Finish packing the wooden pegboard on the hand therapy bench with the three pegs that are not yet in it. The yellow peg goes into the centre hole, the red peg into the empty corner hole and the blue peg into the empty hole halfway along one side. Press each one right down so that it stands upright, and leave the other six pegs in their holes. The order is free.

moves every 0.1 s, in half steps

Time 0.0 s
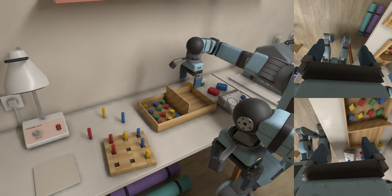C535 R555624466500600500451500587094e602609549 L559613332500600500451500587094e634579267

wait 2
R498500500
R496500500
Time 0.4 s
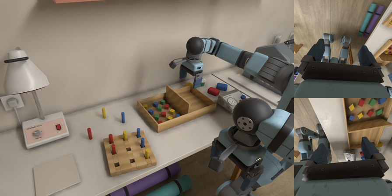C535 R555624466500600500451500587094e602609549 L559613332500600500451500587094e634579267

R494502503498502500500
R492504503498502498500
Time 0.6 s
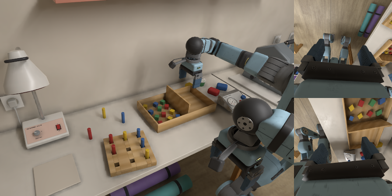C535 R555624466500600500452500588094e602609549 L559613332500600500451500587094e634579267

R489504505498502498500
R487504506498502498500e500512500
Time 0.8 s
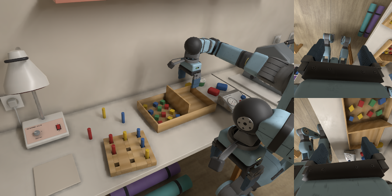C535 R553625467501600499453501588094e602609550 L559613332500600500451500587094e634579267

R485506506496502498500e500512498
R483506506496502498500e502512502
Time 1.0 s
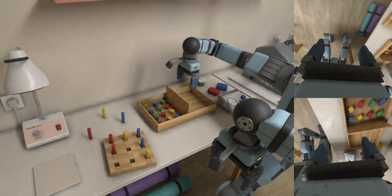C535 R552625468501600498453503588094e602610549 L559613332500600500451500587094e634579267

R481508506496504498500e500514500
R479510507496504498500e500512500
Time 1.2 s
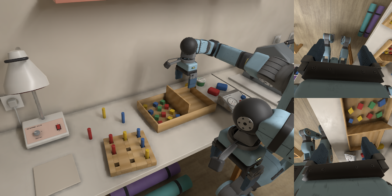C535 R550626468502600496455505589094e602612549 L559613332500600500451500587094e634579267

R475512509494504499500e502512500
R473514509494504499500e500516498
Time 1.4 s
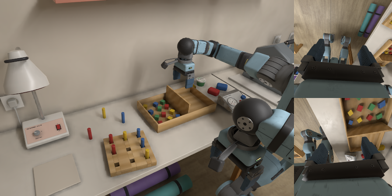C535 R547628469503600494456507589094e602613549 L559613332500600500451500587094e634579267

R473514509494504499500e498518496
R471516510494502497500e495518495
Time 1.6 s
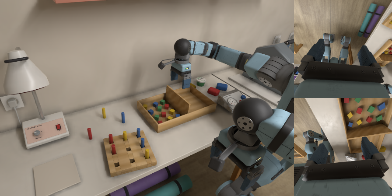C535 R544629470503600491457509590094e601615549 L559613332500600500451500587094e634579267

R469518508494502497500e496518497
R469518508494504499500e493520493
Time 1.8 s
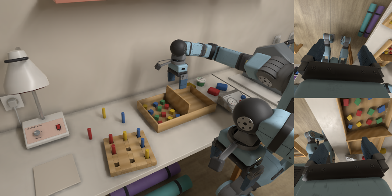C535 R540631471505599489458512590094e601617548 L559613332500600500451500587094e634579267

R467522508494504497500e493518495
R465524508494502497500e491518493
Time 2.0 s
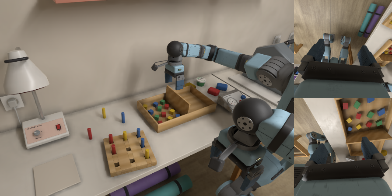C535 R537633472506599486460515590094e600619547 L559613332500600500451500587094e634579267

R465526506494502499500e491522491
R464526504494504499500e489522489
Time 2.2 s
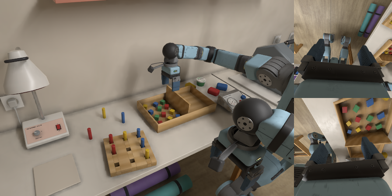C535 R533636473506598484460518590094e599621546 L559613332500600500451500587094e634579267

R464528502494502497500e484524486
R462530501494502497500e482524484
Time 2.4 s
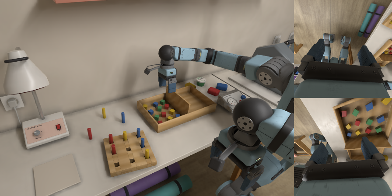C535 R529639473508598481462520590094e597624545 L559613332500600500451500587094e634579267

R460530501496502498500e482518486
R462530499496500498500e482518486
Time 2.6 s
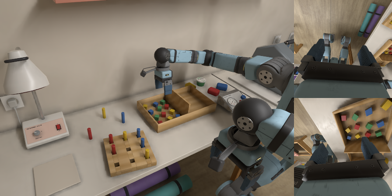C535 R524643473509597479463522590094e595625543 L559613332500600500451500587094e634579267

R461530495496500498500e478516483
R461532493496500498500e478514483
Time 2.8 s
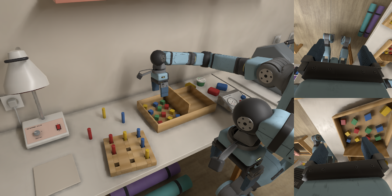C535 R520646473510597478463524590094e593627541 L559613332500600500451500587094e634579267

R461532493496498498500e477516481
R461532493
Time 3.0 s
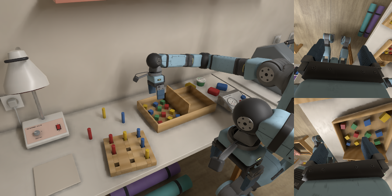C535 R515650472511597476462526589094e590629539 L559613332500600500451500587094e634579267

R461530491498498500500
R460528489500498500500e473508479
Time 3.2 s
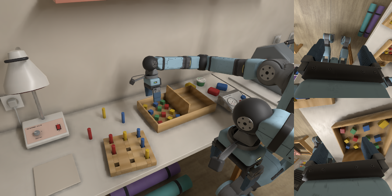C535 R511653471511596476462527588094e587631537 L559613332500600500451500587094e634579267

R460526489e471500479
R460524489502498502500e471496479
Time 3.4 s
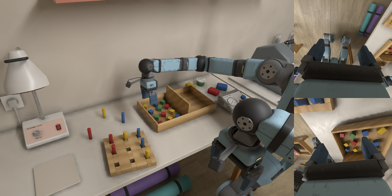C535 R506656470512596476461527588094e584631534 L559613332500600500451500587094e634579267

R460522489502496502500e471494479
R461520491502496502500e473496479
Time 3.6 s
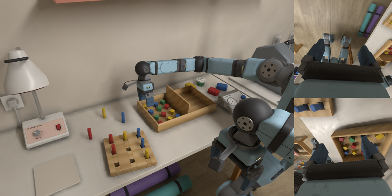C535 R502659468512597477460526588094e580630532 L559613332500600500451500587094e634579267

R463518490502496502500e473492479
R463514490504498503500e473490479
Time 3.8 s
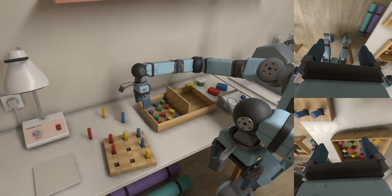C535 R498661467512597478458525587094e577630529 L559613332500600500451500587094e634579267

R463510492506498503500e473488479
R463508494506496503500e476484481
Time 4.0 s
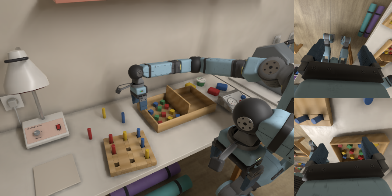C535 R494662466511597481457522588094e574629526 L559613332500600500451500587094e634579267

R464506498505496505500e476482483
R466502498507498505500e478482483
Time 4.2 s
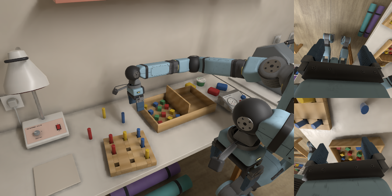C535 R489663466510598483455520587094e571627524 L559613332500600500451500587094e634579267

R468500500506498503500e480484482
R468498502506498503500e482482484
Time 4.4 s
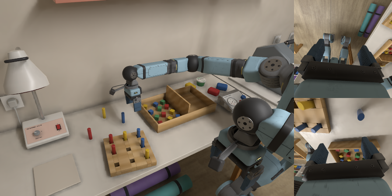C535 R486663466509599485454517587094e569625522 L559613332500600500451500587094e634579267

R470496506507498505500e482480486
R470494506507498505500e482478486
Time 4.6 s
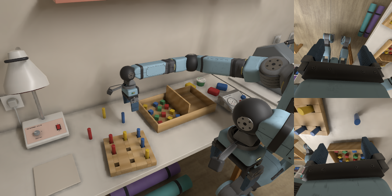C535 R482663467507599488454514587094e567623521 L559613332500600500451500587094e634579267

R472492505509498505500e484482486
R475490507509498505500e486484488
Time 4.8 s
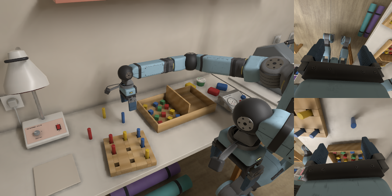C535 R479662467505599491453510587094e565620519 L559613332500600500451500587094e634579267

R477492509506498503500e489482489
R477490511506500503500e491482491
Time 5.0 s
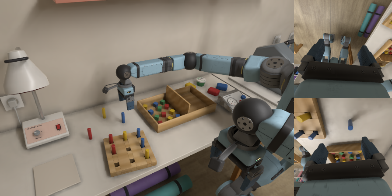C535 R477661468504600494452508587094e563619517 L559613332500600500451500587094e634579267

R481490508507500505500e491482493
R483490508e493484495
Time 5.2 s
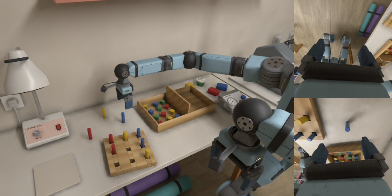C535 R474660469503600496452504587094e562617517 L559613332500600500451500587094e634579267

R485490508504500503500e493486495
R487492508504500503500e493488495
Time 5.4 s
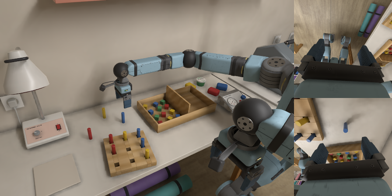C535 R473659470502600498452503588094e561615516 L559613332500600500451500587094e634579267

R489492505e498492496
R493494505502500502500e496492497
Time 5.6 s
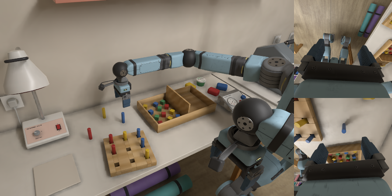C535 R471658471501600499452502587094e561614515 L559613332500600500451500587094e634579267

R495496505
hold
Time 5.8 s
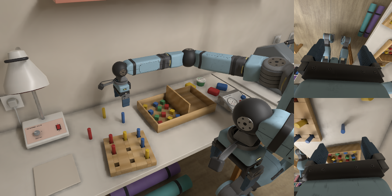C535 R471657472500600500452500588094e561613515 L559613332500600500451500587094e634579267

hold
R500500500
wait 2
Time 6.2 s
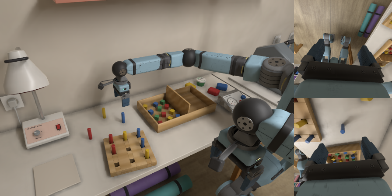C535 R471657472500600500452500588094e561613515 L559613332500600500451500587094e634579267

R500522500500500500460
R500548498500500500460
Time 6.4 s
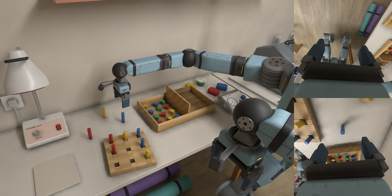C535 R471661472500600500452500588094e561614515 L559613332500600500451500587094e634579267

R502574498500500500460
R502588498500500500460
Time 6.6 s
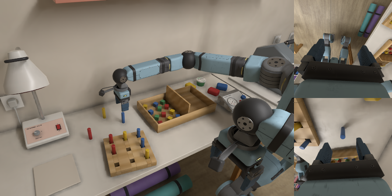C535 R471670471500600500452500588058e561616515 L559613332500600500451500587094e634579267

R502588500
R502576500
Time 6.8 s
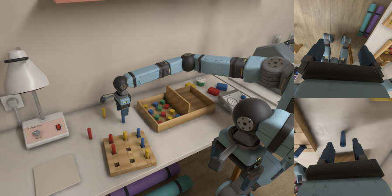C535 R471679471500600500452500588050e561620514 L559613332500600500451500587094e634579267

R502556500e499514494
R500536498e497504494
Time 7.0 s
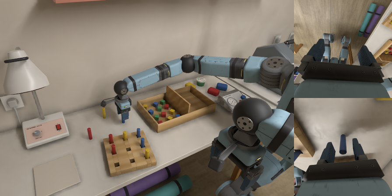C535 R471685471500600500452500588050e561622513 L559613332500600500451500587094e634579267

R500516500
hold
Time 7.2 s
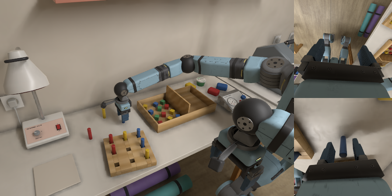C535 R471686471500600500452500588050e560622513 L559613332500600500451500587094e634579267

hold
R500500500500500500460
R500500500500500500460
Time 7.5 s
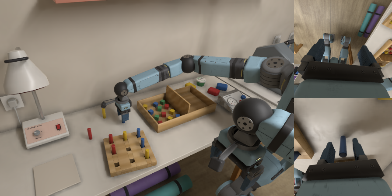C535 R471686471500600500452500588050e560622513 L559613332500600500451500587094e634579267

R500500500500500500460
R500500500500500500466
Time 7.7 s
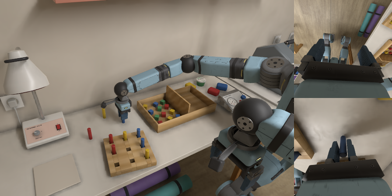C535 R471686471500600500452500588017e560622513 L559613332500600500451500587094e634579267

hold
hold
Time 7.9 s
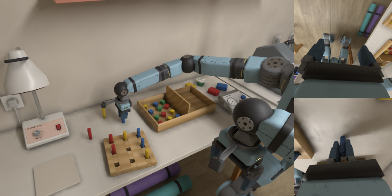C535 R471686471500600500452500588017e560622513 L559613332500600500451500587094e634579267

hold
hold
R500476500
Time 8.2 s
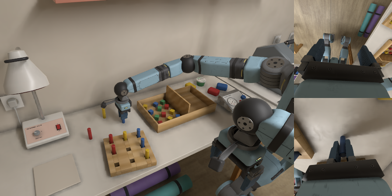C535 R471686471500600500452500588017e560622513 L559613332500600500451500587094e634579267

R500448498
R501420492
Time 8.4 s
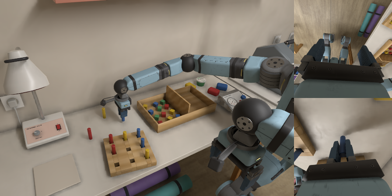C535 R471680471500600500452500588017e561620514 L559613332500600500451500587094e634579267

R505410477
R512422450
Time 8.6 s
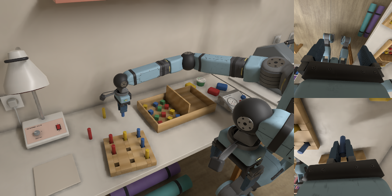C535 R472670469500600500452500588017e561617514 L559613332500600500451500587094e634579267

R519446423
R523470405
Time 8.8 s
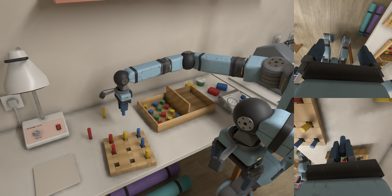C535 R474664460500600500452500588017e559616512 L559613332500600500451500587094e634579267

R524488396e478500464
R525500394e475502459
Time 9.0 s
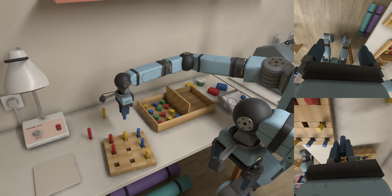C535 R476662449500600500452500588017e557617509 L559613332500600500451500587094e634579267

R526500396500500500500e474508455
R524500396e474506451
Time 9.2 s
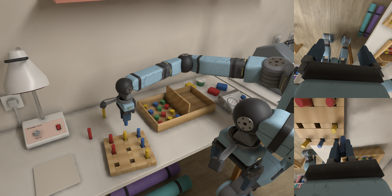C535 R479662437500600500452500588017e554617504 L559613332500600500451500587094e634579267

R524500396
R526500396
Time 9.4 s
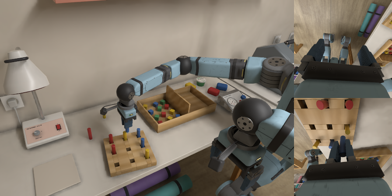C535 R482662426500600500452500588017e551618498 L559613332500600500451500587094e634579267

R526502396
R524514398
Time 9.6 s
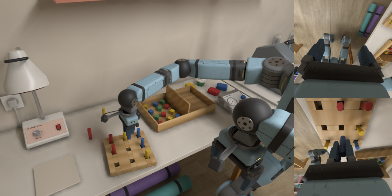C535 R485662414500600500452500588017e549619491 L559613332500600500451500587094e634579267

R523528407
R516546434
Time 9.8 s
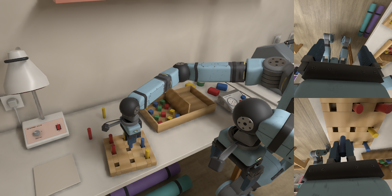C535 R487665404500600500452500588017e547622484 L559613332500600500451500587094e634579267

R510556463
R504548485e499512488
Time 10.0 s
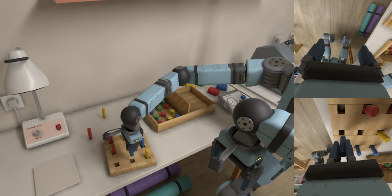C535 R489671399500600500452500588017e546625481 L559613332500600500451500587094e634579267

R502532496
R500514500
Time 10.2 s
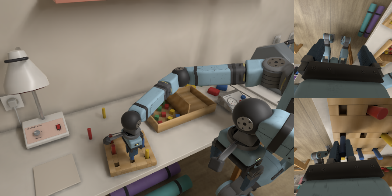C535 R489675398500600500452500588017e546625480 L559613332500600500451500587094e634579267

hold
hold
hold
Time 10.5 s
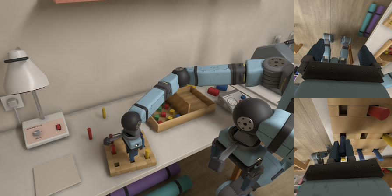C535 R489676398500600500452500588017e546625480 L559613332500600500451500587094e634579267

R500504500
R500508502
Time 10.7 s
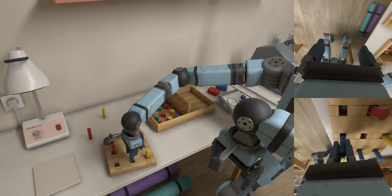C535 R489676398500600500452500588017e546626480 L559613332500600500451500587094e634579267

R500512502
R500512500
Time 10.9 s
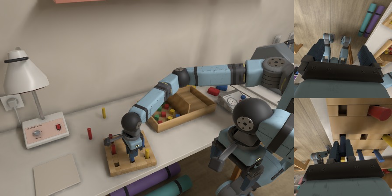C535 R489677399500600500452500588017e546626480 L559613332500600500451500587094e634579267

R500510500
R500510500
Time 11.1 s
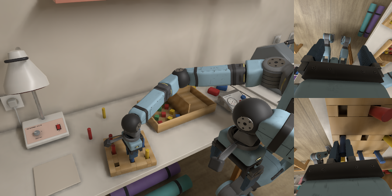C535 R489679399500600500452500588017e547627480 L559613332500600500451500587094e634579267

R500510500
R500512500
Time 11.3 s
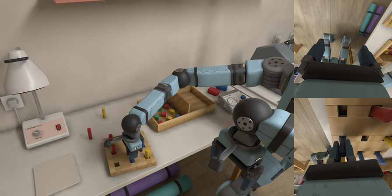C535 R489680399500600500452500588017e547627480 L559613332500600500451500587094e634579267

R500512500
R500512500
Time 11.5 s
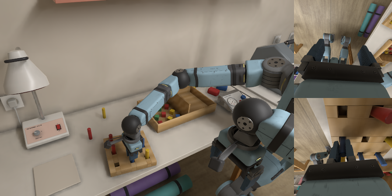C535 R489681399500600500452500588017e547628480 L559613332500600500451500587094e634579267

R500510500
R500510500
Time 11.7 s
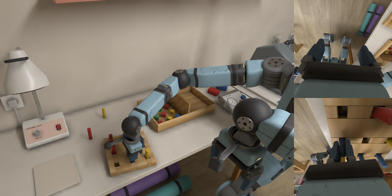C535 R489682399500600500452500588017e547628480 L559613332500600500451500587094e634579267

R500512500
R500512500
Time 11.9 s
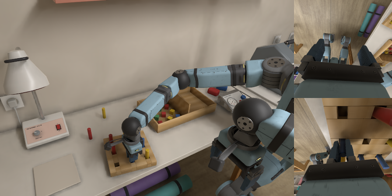C535 R489684399500600500452500588017e547629479 L559613332500600500451500587094e634579267

R500510500
R500500500
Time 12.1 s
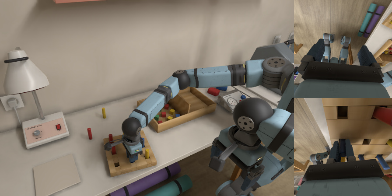C535 R489684399500600500452500588017e547629479 L559613332500600500451500587094e634579267

hold
hold
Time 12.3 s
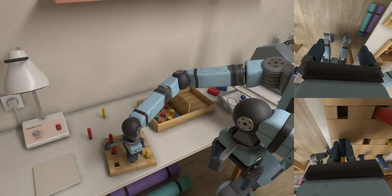C535 R489684399500600500452500588017e547629479 L559613332500600500451500587094e634579267

hold
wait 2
R500500500500500500517
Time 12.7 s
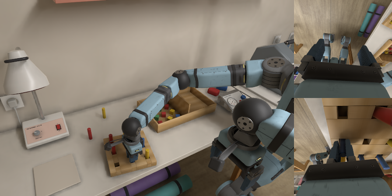C535 R489684399500600500452500588017e547629479 L559613332500600500451500587094e634579267

hold
hold
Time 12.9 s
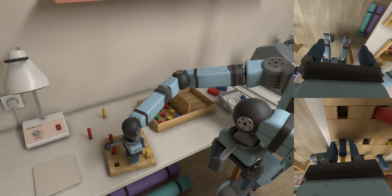C535 R489684399500600500452500588034e547629480 L559613332500600500451500587094e634579267

hold
R500486500500500500516
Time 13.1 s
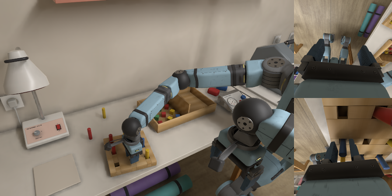C535 R489683399500600500452500588044e547629480 L559613332500600500451500587094e634579267

R500462500
R494442513
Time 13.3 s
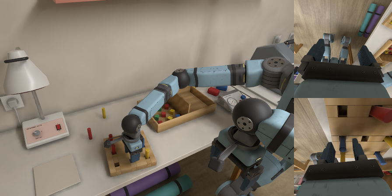C535 R489678399500600500452500588050e547627480 L559613332500600500451500587094e634579267

R482434534
R467446560500502502500
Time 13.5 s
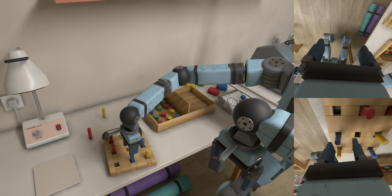C535 R486671404499600500452500588050e547625482 L559613332500600500451500587094e634579267

R456474584498504504500
R451496595497508506500e517486554
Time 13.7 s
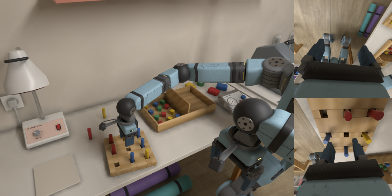C535 R481669414497600499454500589050e548623487 L559613332500600500451500587094e634579267

R449502597495510509500e516484552
R447498597495510509500
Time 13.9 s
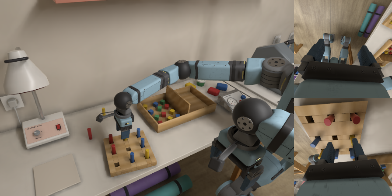C535 R475669425494600497457500590050e550621493 L559613332500600500451500587094e634579267

R447498597497508508500
R449500597497508510500
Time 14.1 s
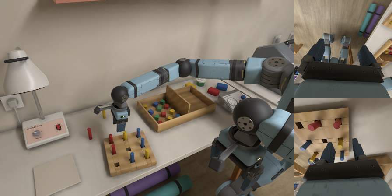C535 R469669436491600496460500592050e552621498 L559613332500600500451500587094e634579267

R449502597497510510500
R449500597497510510500
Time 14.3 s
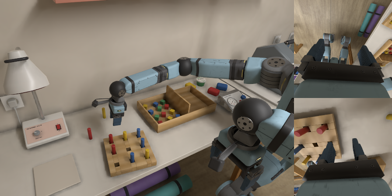C535 R463669446487599495464500593050e553620502 L559613332500600500451500587094e634579267

R447498597497510510500
R447500597497510510500e508492517
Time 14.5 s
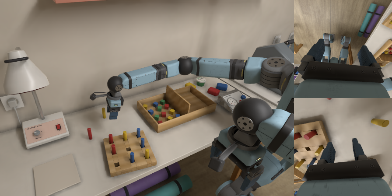C535 R457669457483598495467499595050e555620504 L559613332500600500451500587094e634579267

R449500595497510510500e503488512
R453500590497510510500
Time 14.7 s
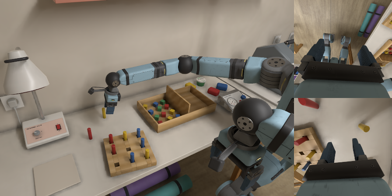C535 R452669468479598494471499596050e555619505 L559613332500600500451500587094e634579267

R456502584497510508500
R466506567499508506500
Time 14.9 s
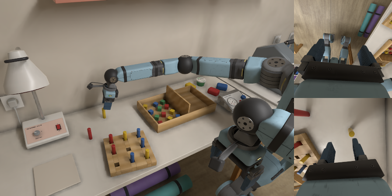C535 R447669477476597494474500597050e555619505 L559613332500600500451500587094e634579267

R475508543499504506500
R485508524500502504500
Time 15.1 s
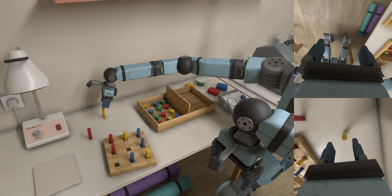C535 R445670481475596494476500597050e555620504 L559613332500600500451500587094e634579267

hold
hold
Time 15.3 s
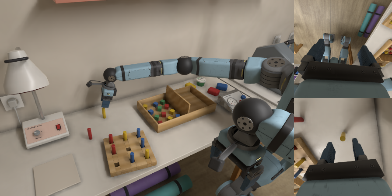C535 R445671481474596494476499597050e554620504 L559613332500600500451500587094e634579267

R500500500
hold
R498510498
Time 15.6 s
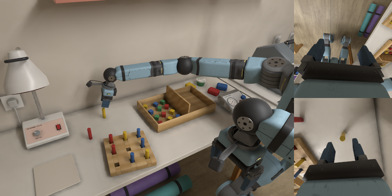C535 R445671482474596494476499597050e555620504 L559613332500600500451500587094e634579267

R494528497
R489546495
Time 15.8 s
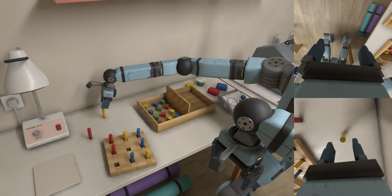C535 R444673481474596494476499597050e554621502 L559613332500600500451500587094e634579267

R485558496
R485554496
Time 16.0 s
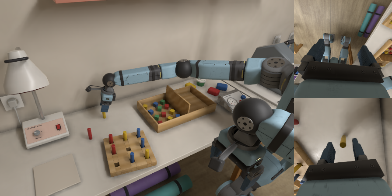C535 R443680481475597494476499597050e553624498 L559613332500600500451500587094e634579267

R490538497
R496522498
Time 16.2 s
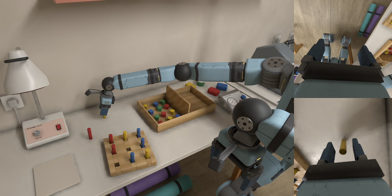C535 R441684480475597494476500597050e551626495 L559613332500600500451500587094e634579267

hold
hold
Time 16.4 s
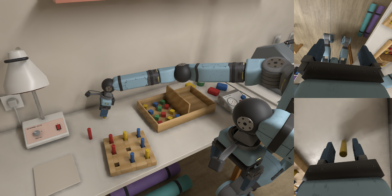C535 R441686480474596494476499597050e551626494 L559613332500600500451500587094e634579267

R500500502500500500460
R500500502500500500460
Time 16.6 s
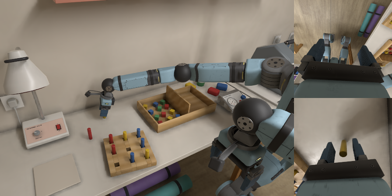C535 R441686480474596494476499597049e551626494 L559613332500600500451500587094e634579267

R500500500500500500460
R500500500500500500473
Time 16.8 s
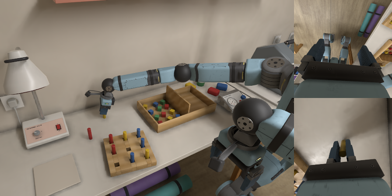C535 R441686480474596494476499597017e551626494 L559613332500600500451500587094e634579267

hold
hold
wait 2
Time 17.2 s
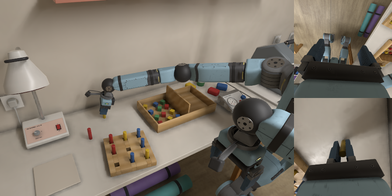C535 R441686480474596494476499597017e551626494 L559613332500600500451500587094e634579267

R500474500
R500444498
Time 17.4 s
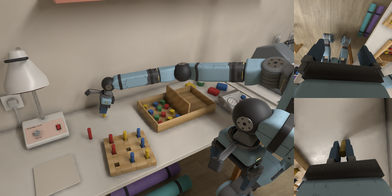C535 R441682480474596494476499597017e551625495 L559613332500600500451500587094e634579267

R505418491e507462527
R513410478
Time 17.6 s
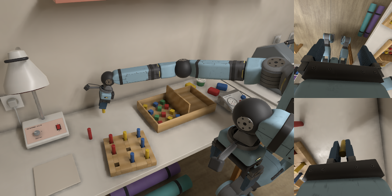C535 R442672479474596494476499597017e552621498 L559613332500600500451500587094e634579267

R529422454
R544446428
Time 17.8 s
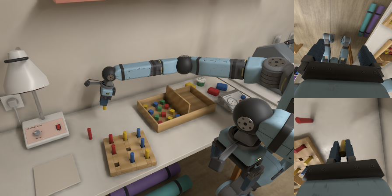C535 R446664473474596494476499597017e553618502 L559613332500600500451500587094e634579267

R554472413
R557492406
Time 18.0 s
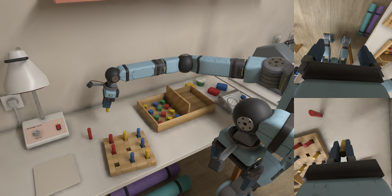C535 R452662463474596495476499597017e555618506 L559613332500600500451500587094e634579267

R557500406e507498511
R559502404e502498504
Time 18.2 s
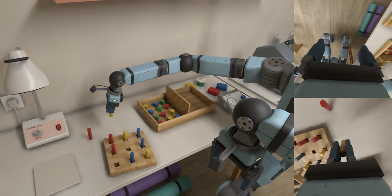C535 R458662453474596495476499597017e556617507 L559613332500600500451500587094e634579267

R559502404e500506496
R559504404e495508489
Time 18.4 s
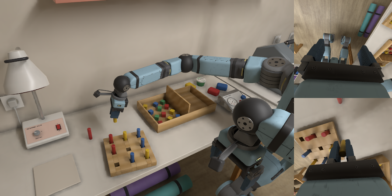C535 R465662442474596494476499597017e556618507 L559613332500600500451500587094e634579267

R557504404498500498500e492504485
R557504406
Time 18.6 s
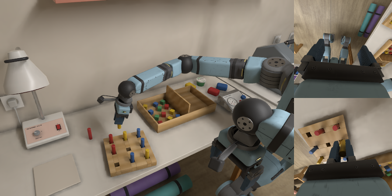C535 R471662431474596494476500597017e555618505 L559613332500600500451500587094e634579267

R557512408
R552526415
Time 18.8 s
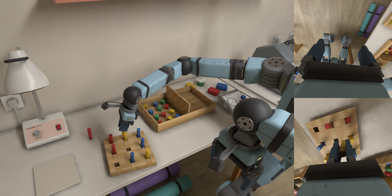C535 R478664421474596494476500597017e554620502 L559613332500600500451500587094e634579267

R537546439
R520558465
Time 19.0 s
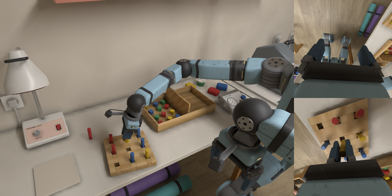C535 R481669416474596494476500597017e553622499 L559613332500600500451500587094e634579267

R510550487
R503530496
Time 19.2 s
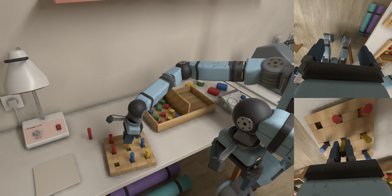C535 R482674415474596494476500597017e553625498 L559613332500600500451500587094e634579267

R500514500
R500504500
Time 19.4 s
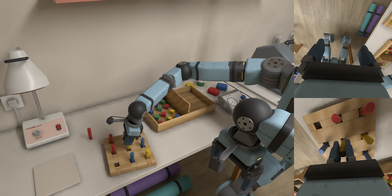C535 R482676415474596494476500597017e553625498 L559613332500600500451500587094e634579267

hold
hold
hold
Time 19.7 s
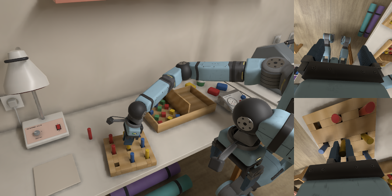C535 R482675415474596494476500597017e553625498 L559613332500600500451500587094e634579267

R500504500e500494502
R500508502
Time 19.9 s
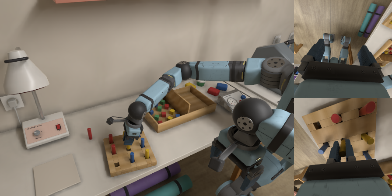C535 R482676415474596494476500597017e553625498 L559613332500600500451500587094e634579267

R498510502
R500514502
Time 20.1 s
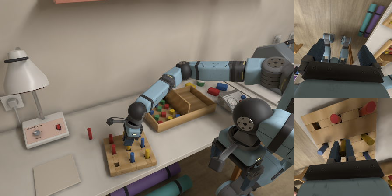C535 R482677415474596494476500597017e553625498 L559613332500600500451500587094e634579267

R500512500
R500510500
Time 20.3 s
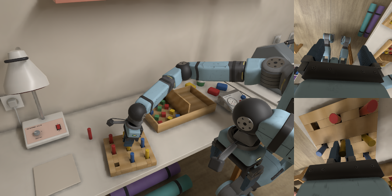C535 R482679415474596494476500597017e553626498 L559613332500600500451500587094e634579267

R500510500
R500512500
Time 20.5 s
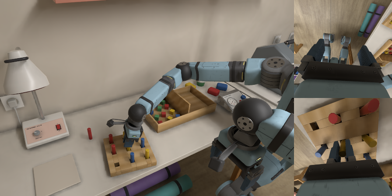C535 R482680415474596494476500597017e553626498 L559613332500600500451500587094e634579267

R500512500
R500512500
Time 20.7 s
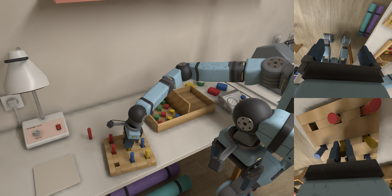C535 R482681415474596494476500597017e553627498 L559613332500600500451500587094e634579267

R500512500
R500512500
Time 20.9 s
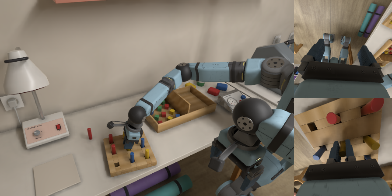C535 R482682415474596494476500597017e553627498 L559613332500600500451500587094e634579267

R500510500
R502510500
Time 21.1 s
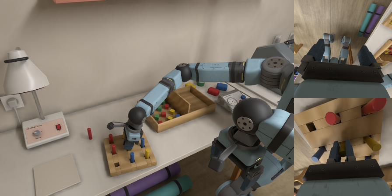C535 R482684415474596494476500597017e553628497 L559613332500600500451500587094e634579267

R502510500
R500512500
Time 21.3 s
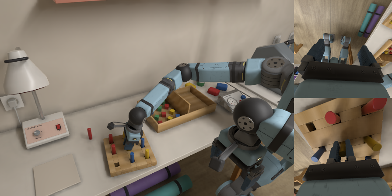C535 R482684415474596494476500597017e553628497 L559613332500600500451500587094e634579267

R500502500500500500500
hold
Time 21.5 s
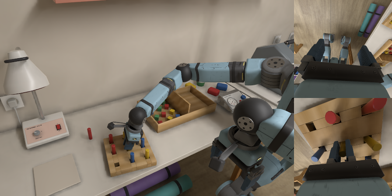C535 R482684415474596494476500597017e553628498 L559613332500600500451500587094e634579267

hold
hold
hold
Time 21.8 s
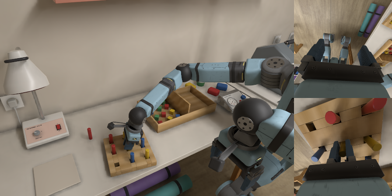C535 R482684415474596494476500597017e553628498 L559613332500600500451500587094e634579267

hold
R500502500500500500517
hold
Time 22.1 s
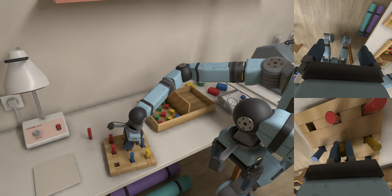C535 R482684415474596494476500597023e553628498 L559613332500600500451500587094e634579267

hold
hold
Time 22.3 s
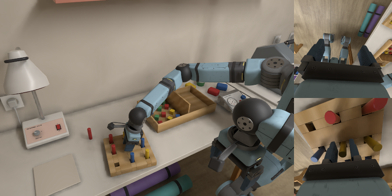C535 R482684415474596494476500597034e553628498 L559613332500600500451500587094e634579267

R500498500500500500516
R500482500
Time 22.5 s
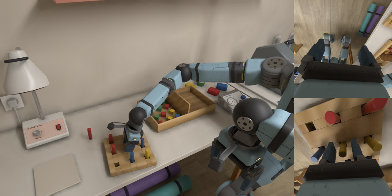C535 R482684415474596494476500597050e553628498 L559613332500600500451500587094e634579267

R498458500
R489438505
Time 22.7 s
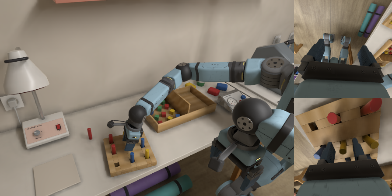C535 R482679415474596494476500597050e553626498 L559613332500600500451500587094e634579267

R471426514
R447444529498500504500
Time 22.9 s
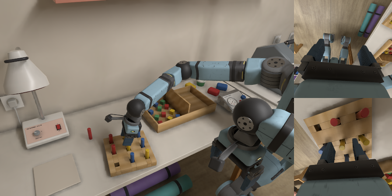C535 R479671416473596494476500597050e552624498 L559613332500600500451500587094e634579267

R422476542499500506500
R409494549499500506500e490492483
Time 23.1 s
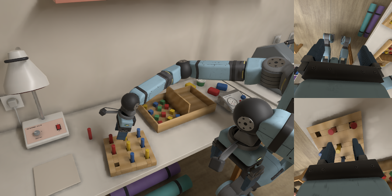C535 R471668421471596493476500597050e552623497 L559613332500600500451500587094e634579267

R407498548497500506500e489490479
R407500550499500508500
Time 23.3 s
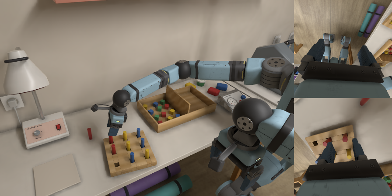C535 R460668426469595492476501597050e551622495 L559613332500600500451500587094e634579267

R407500550499500508500
R415502547499500508500
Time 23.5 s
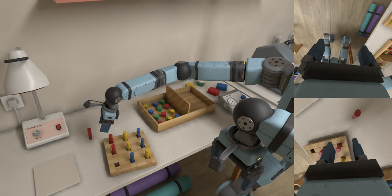C535 R450668432467594491476500597050e549622490 L559613332500600500451500587094e634579267

R424506539499500508500
R441510529499500506500
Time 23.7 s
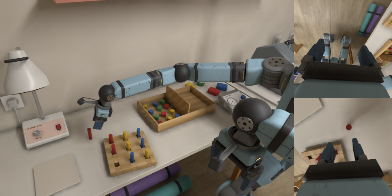C535 R441668436465593491476500597050e547622485 L559613332500600500451500587094e634579267

R460512519
R479510511500500504500
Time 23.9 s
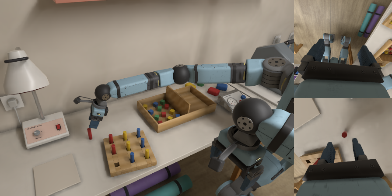C535 R437670439464593490476501597050e546622481 L559613332500600500451500587094e634579267

hold
hold
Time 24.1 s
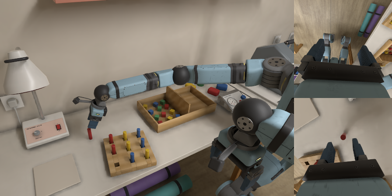C535 R436670439463592490476500597050e546623481 L559613332500600500451500587094e634579267

R492520499
R482540498
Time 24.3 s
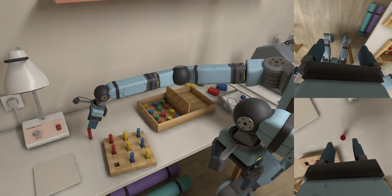C535 R435672439463592490476500597050e546623479 L559613332500600500451500587094e634579267

R477556495
R475560493
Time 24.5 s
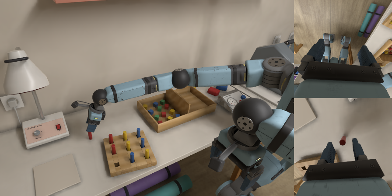C535 R433678439463592490476500597050e545625474 L559613332500600500451500587094e634579267

R481548494
R489530495
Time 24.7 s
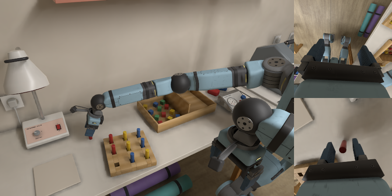C535 R430683438463592490475500597050e544627466 L559613332500600500451500587094e634579267

R496514498
R498504500
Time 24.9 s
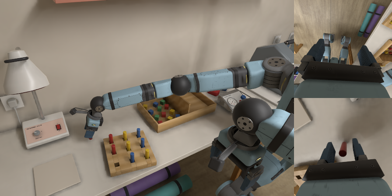C535 R430685438463592490476500597050e544627463 L559613332500600500451500587094e634579267

hold
R500500500500500500460
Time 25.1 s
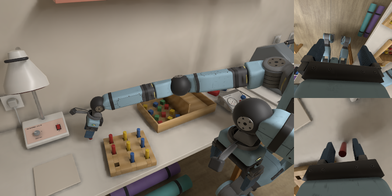C535 R430685438463592490476500597050e544627463 L559613332500600500451500587094e634579267

R500500500500500500460
R500500500500500500460
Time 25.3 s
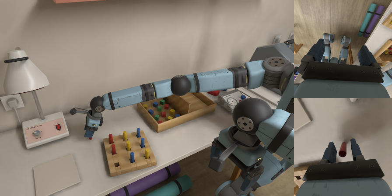C535 R430685438463592490476500597031e544627463 L559613332500600500451500587094e634579267

R500500500500500500469
hold
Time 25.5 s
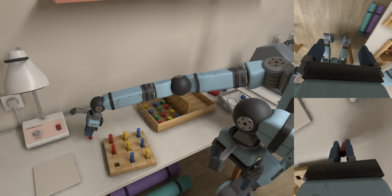C535 R430685438463592490476500597017e544627463 L559613332500600500451500587094e634579267

hold
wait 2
R500476500
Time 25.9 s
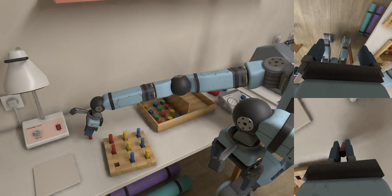C535 R430685438463592490476500597017e544627463 L559613332500600500451500587094e634579267

R500448498
R505422493e497466539
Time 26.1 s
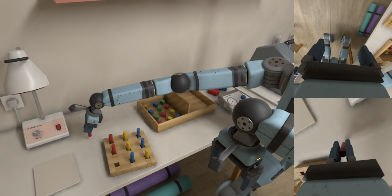C535 R430678437463592490476500597017e544625466 L559613332500600500451500587094e634579267

R514410484
R534422464
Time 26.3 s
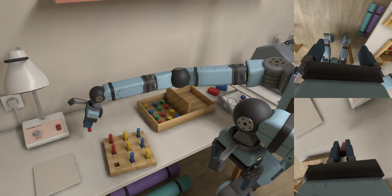C535 R432667435462592491476500597017e544621471 L559613332500600500451500587094e634579267

R552442443
R562470430
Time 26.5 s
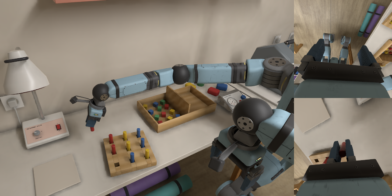C535 R439662428462592491476500597017e544620478 L559613332500600500451500587094e634579267

R567490423
R569500419e504504514
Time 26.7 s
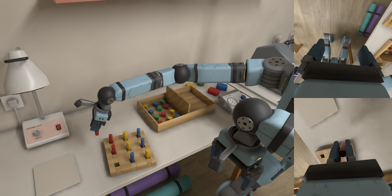C535 R446661419462592491476500597017e545620481 L559613332500600500451500587094e634579267

R569502421e503498510
R571502421
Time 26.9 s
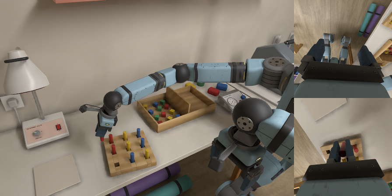C535 R454661411462592491476500597017e546620482 L559613332500600500451500587094e634579267

R571504421
R567516421
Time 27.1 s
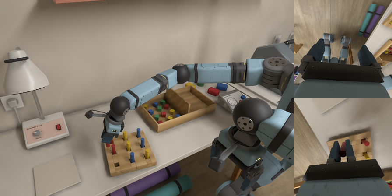C535 R462662402462592491476500597017e546621482 L559613332500600500451500587094e634579267

R562530428
R544546448
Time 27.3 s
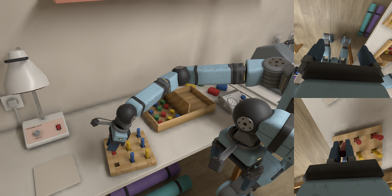C535 R468666395462592491476500597017e546623480 L559613332500600500451500587094e634579267

R525556471500500500500e500520486
R511548489e499512490
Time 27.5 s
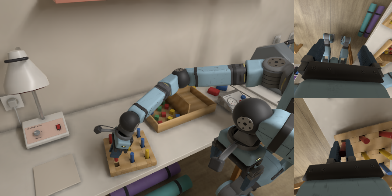C535 R470672392462592491476500597017e546626478 L559613332500600500451500587094e634579267

R502532498
R500514500
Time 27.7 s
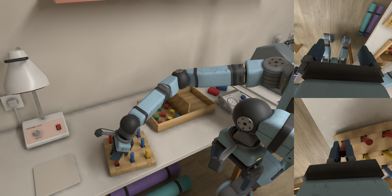C535 R470675392462592491476500597017e546627478 L559613332500600500451500587094e634579267

hold
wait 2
R498502500
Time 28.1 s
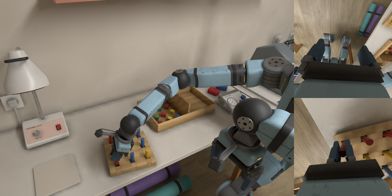C535 R470675392462592491476500597017e546627478 L559613332500600500451500587094e634579267

R498506500
R500510500
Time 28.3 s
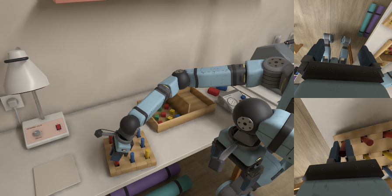C535 R470676392462592491476500597017e546627477 L559613332500600500451500587094e634579267

R500512500
R500512500
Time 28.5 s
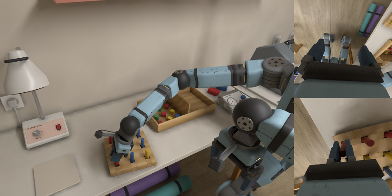C535 R470677392462592491476500597017e546628477 L559613332500600500451500587094e634579267

R502512500
R502512500
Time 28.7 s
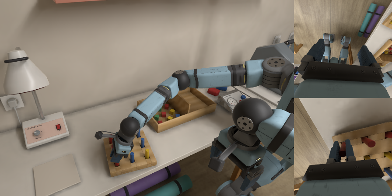C535 R470678392462592491476500597017e546628477 L559613332500600500451500587094e634579267

R500510500
R500510500
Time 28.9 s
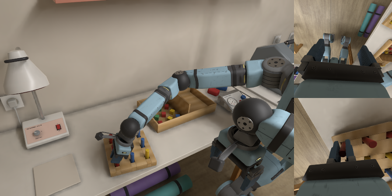C535 R470680392462592491476500597017e546629477 L559613332500600500451500587094e634579267

R500510500
R500512500
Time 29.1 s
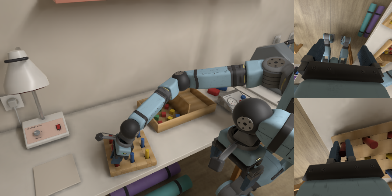C535 R470681392462592491476500597017e547629477 L559613332500600500451500587094e634579267

R500512500
R500510500
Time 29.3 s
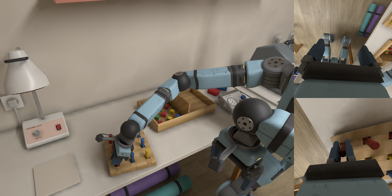C535 R470682392462592491476500597017e547630477 L559613332500600500451500587094e634579267

R500510500
R500512500
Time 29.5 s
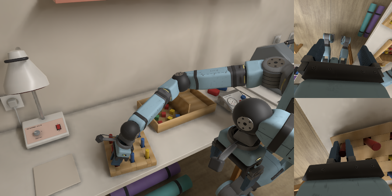C535 R470683392462592491476500597017e547630477 L559613332500600500451500587094e634579267

R500512500
R500512500
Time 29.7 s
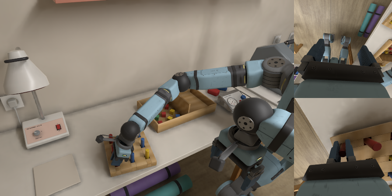C535 R470683392462592491476500597017e547631477 L559613332500600500451500587094e634579267

R498502500
R500502500
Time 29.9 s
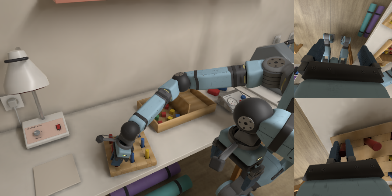C535 R470683392462592491476500597017e547631476 L559613332500600500451500587094e634579267

hold
hold
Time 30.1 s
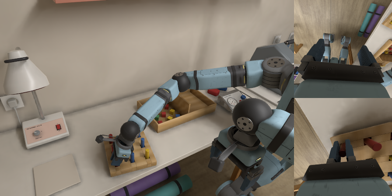C535 R470683392462592491476500597017e547631477 L559613332500600500451500587094e634579267

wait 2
R500502500500500500517
hold
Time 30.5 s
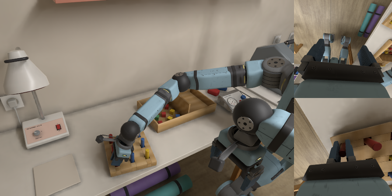C535 R470683392462592491476500597017e547631477 L559613332500600500451500587094e634579267

hold
hold
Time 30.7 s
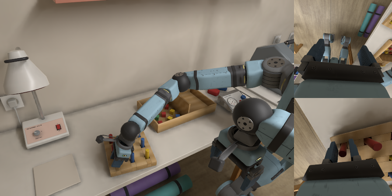C535 R470684392462592491476500597034e547631477 L559613332500600500451500587094e634579267

R500498502500500500516
R500482502
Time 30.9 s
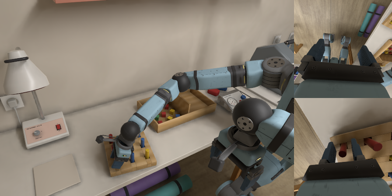C535 R470684392462592491476500597050e547631477 L559613332500600500451500587094e634579267

R500460500
R502438500
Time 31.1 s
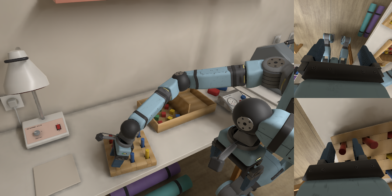C535 R470680393462592491476500597050e547629477 L559613332500600500451500587094e634579267

R506420501
R523418505
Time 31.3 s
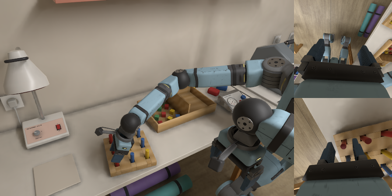C535 R471671393462592491476500597050e546626479 L559613332500600500451500587094e634579267

R542424511e502466536
R552438514
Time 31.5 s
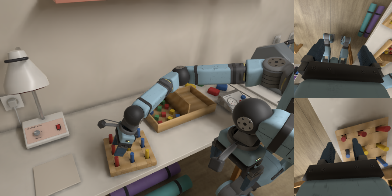C535 R475662394462592491476500597050e546623483 L559613332500600500451500587094e634579267

R558452515
R552468512
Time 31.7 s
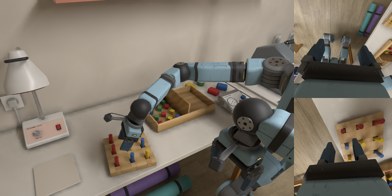C535 R482656395462592491476500597050e547621487 L559613332500600500451500587094e634579267

R537480510
R521490506
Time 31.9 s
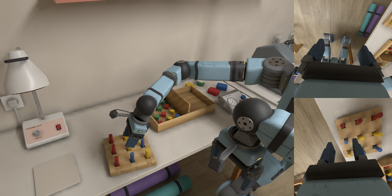C535 R486654397462592491476500597050e548620490 L559613332500600500451500587094e634579267

hold
hold
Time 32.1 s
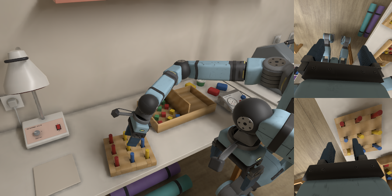C535 R487653397462592491476500597050e548620491 L559613332500600500451500587094e634579267

R500502500
hold
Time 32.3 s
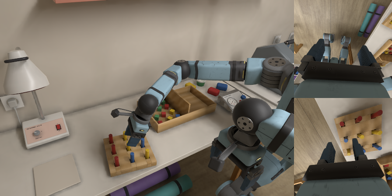C535 R487654397462592491476500597050e548620490 L559613332500600500451500587094e634579267

hold
hold
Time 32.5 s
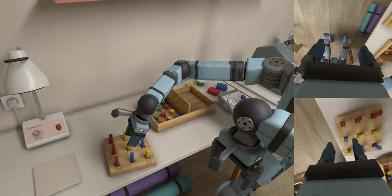C535 R487654397462592491476500597050e548620491 L559613332500600500451500587094e634579267

hold
hold
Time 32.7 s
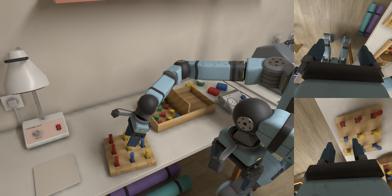C535 R487654397462592491476500597050e548620491 L559613332500600500451500587094e634579267

done
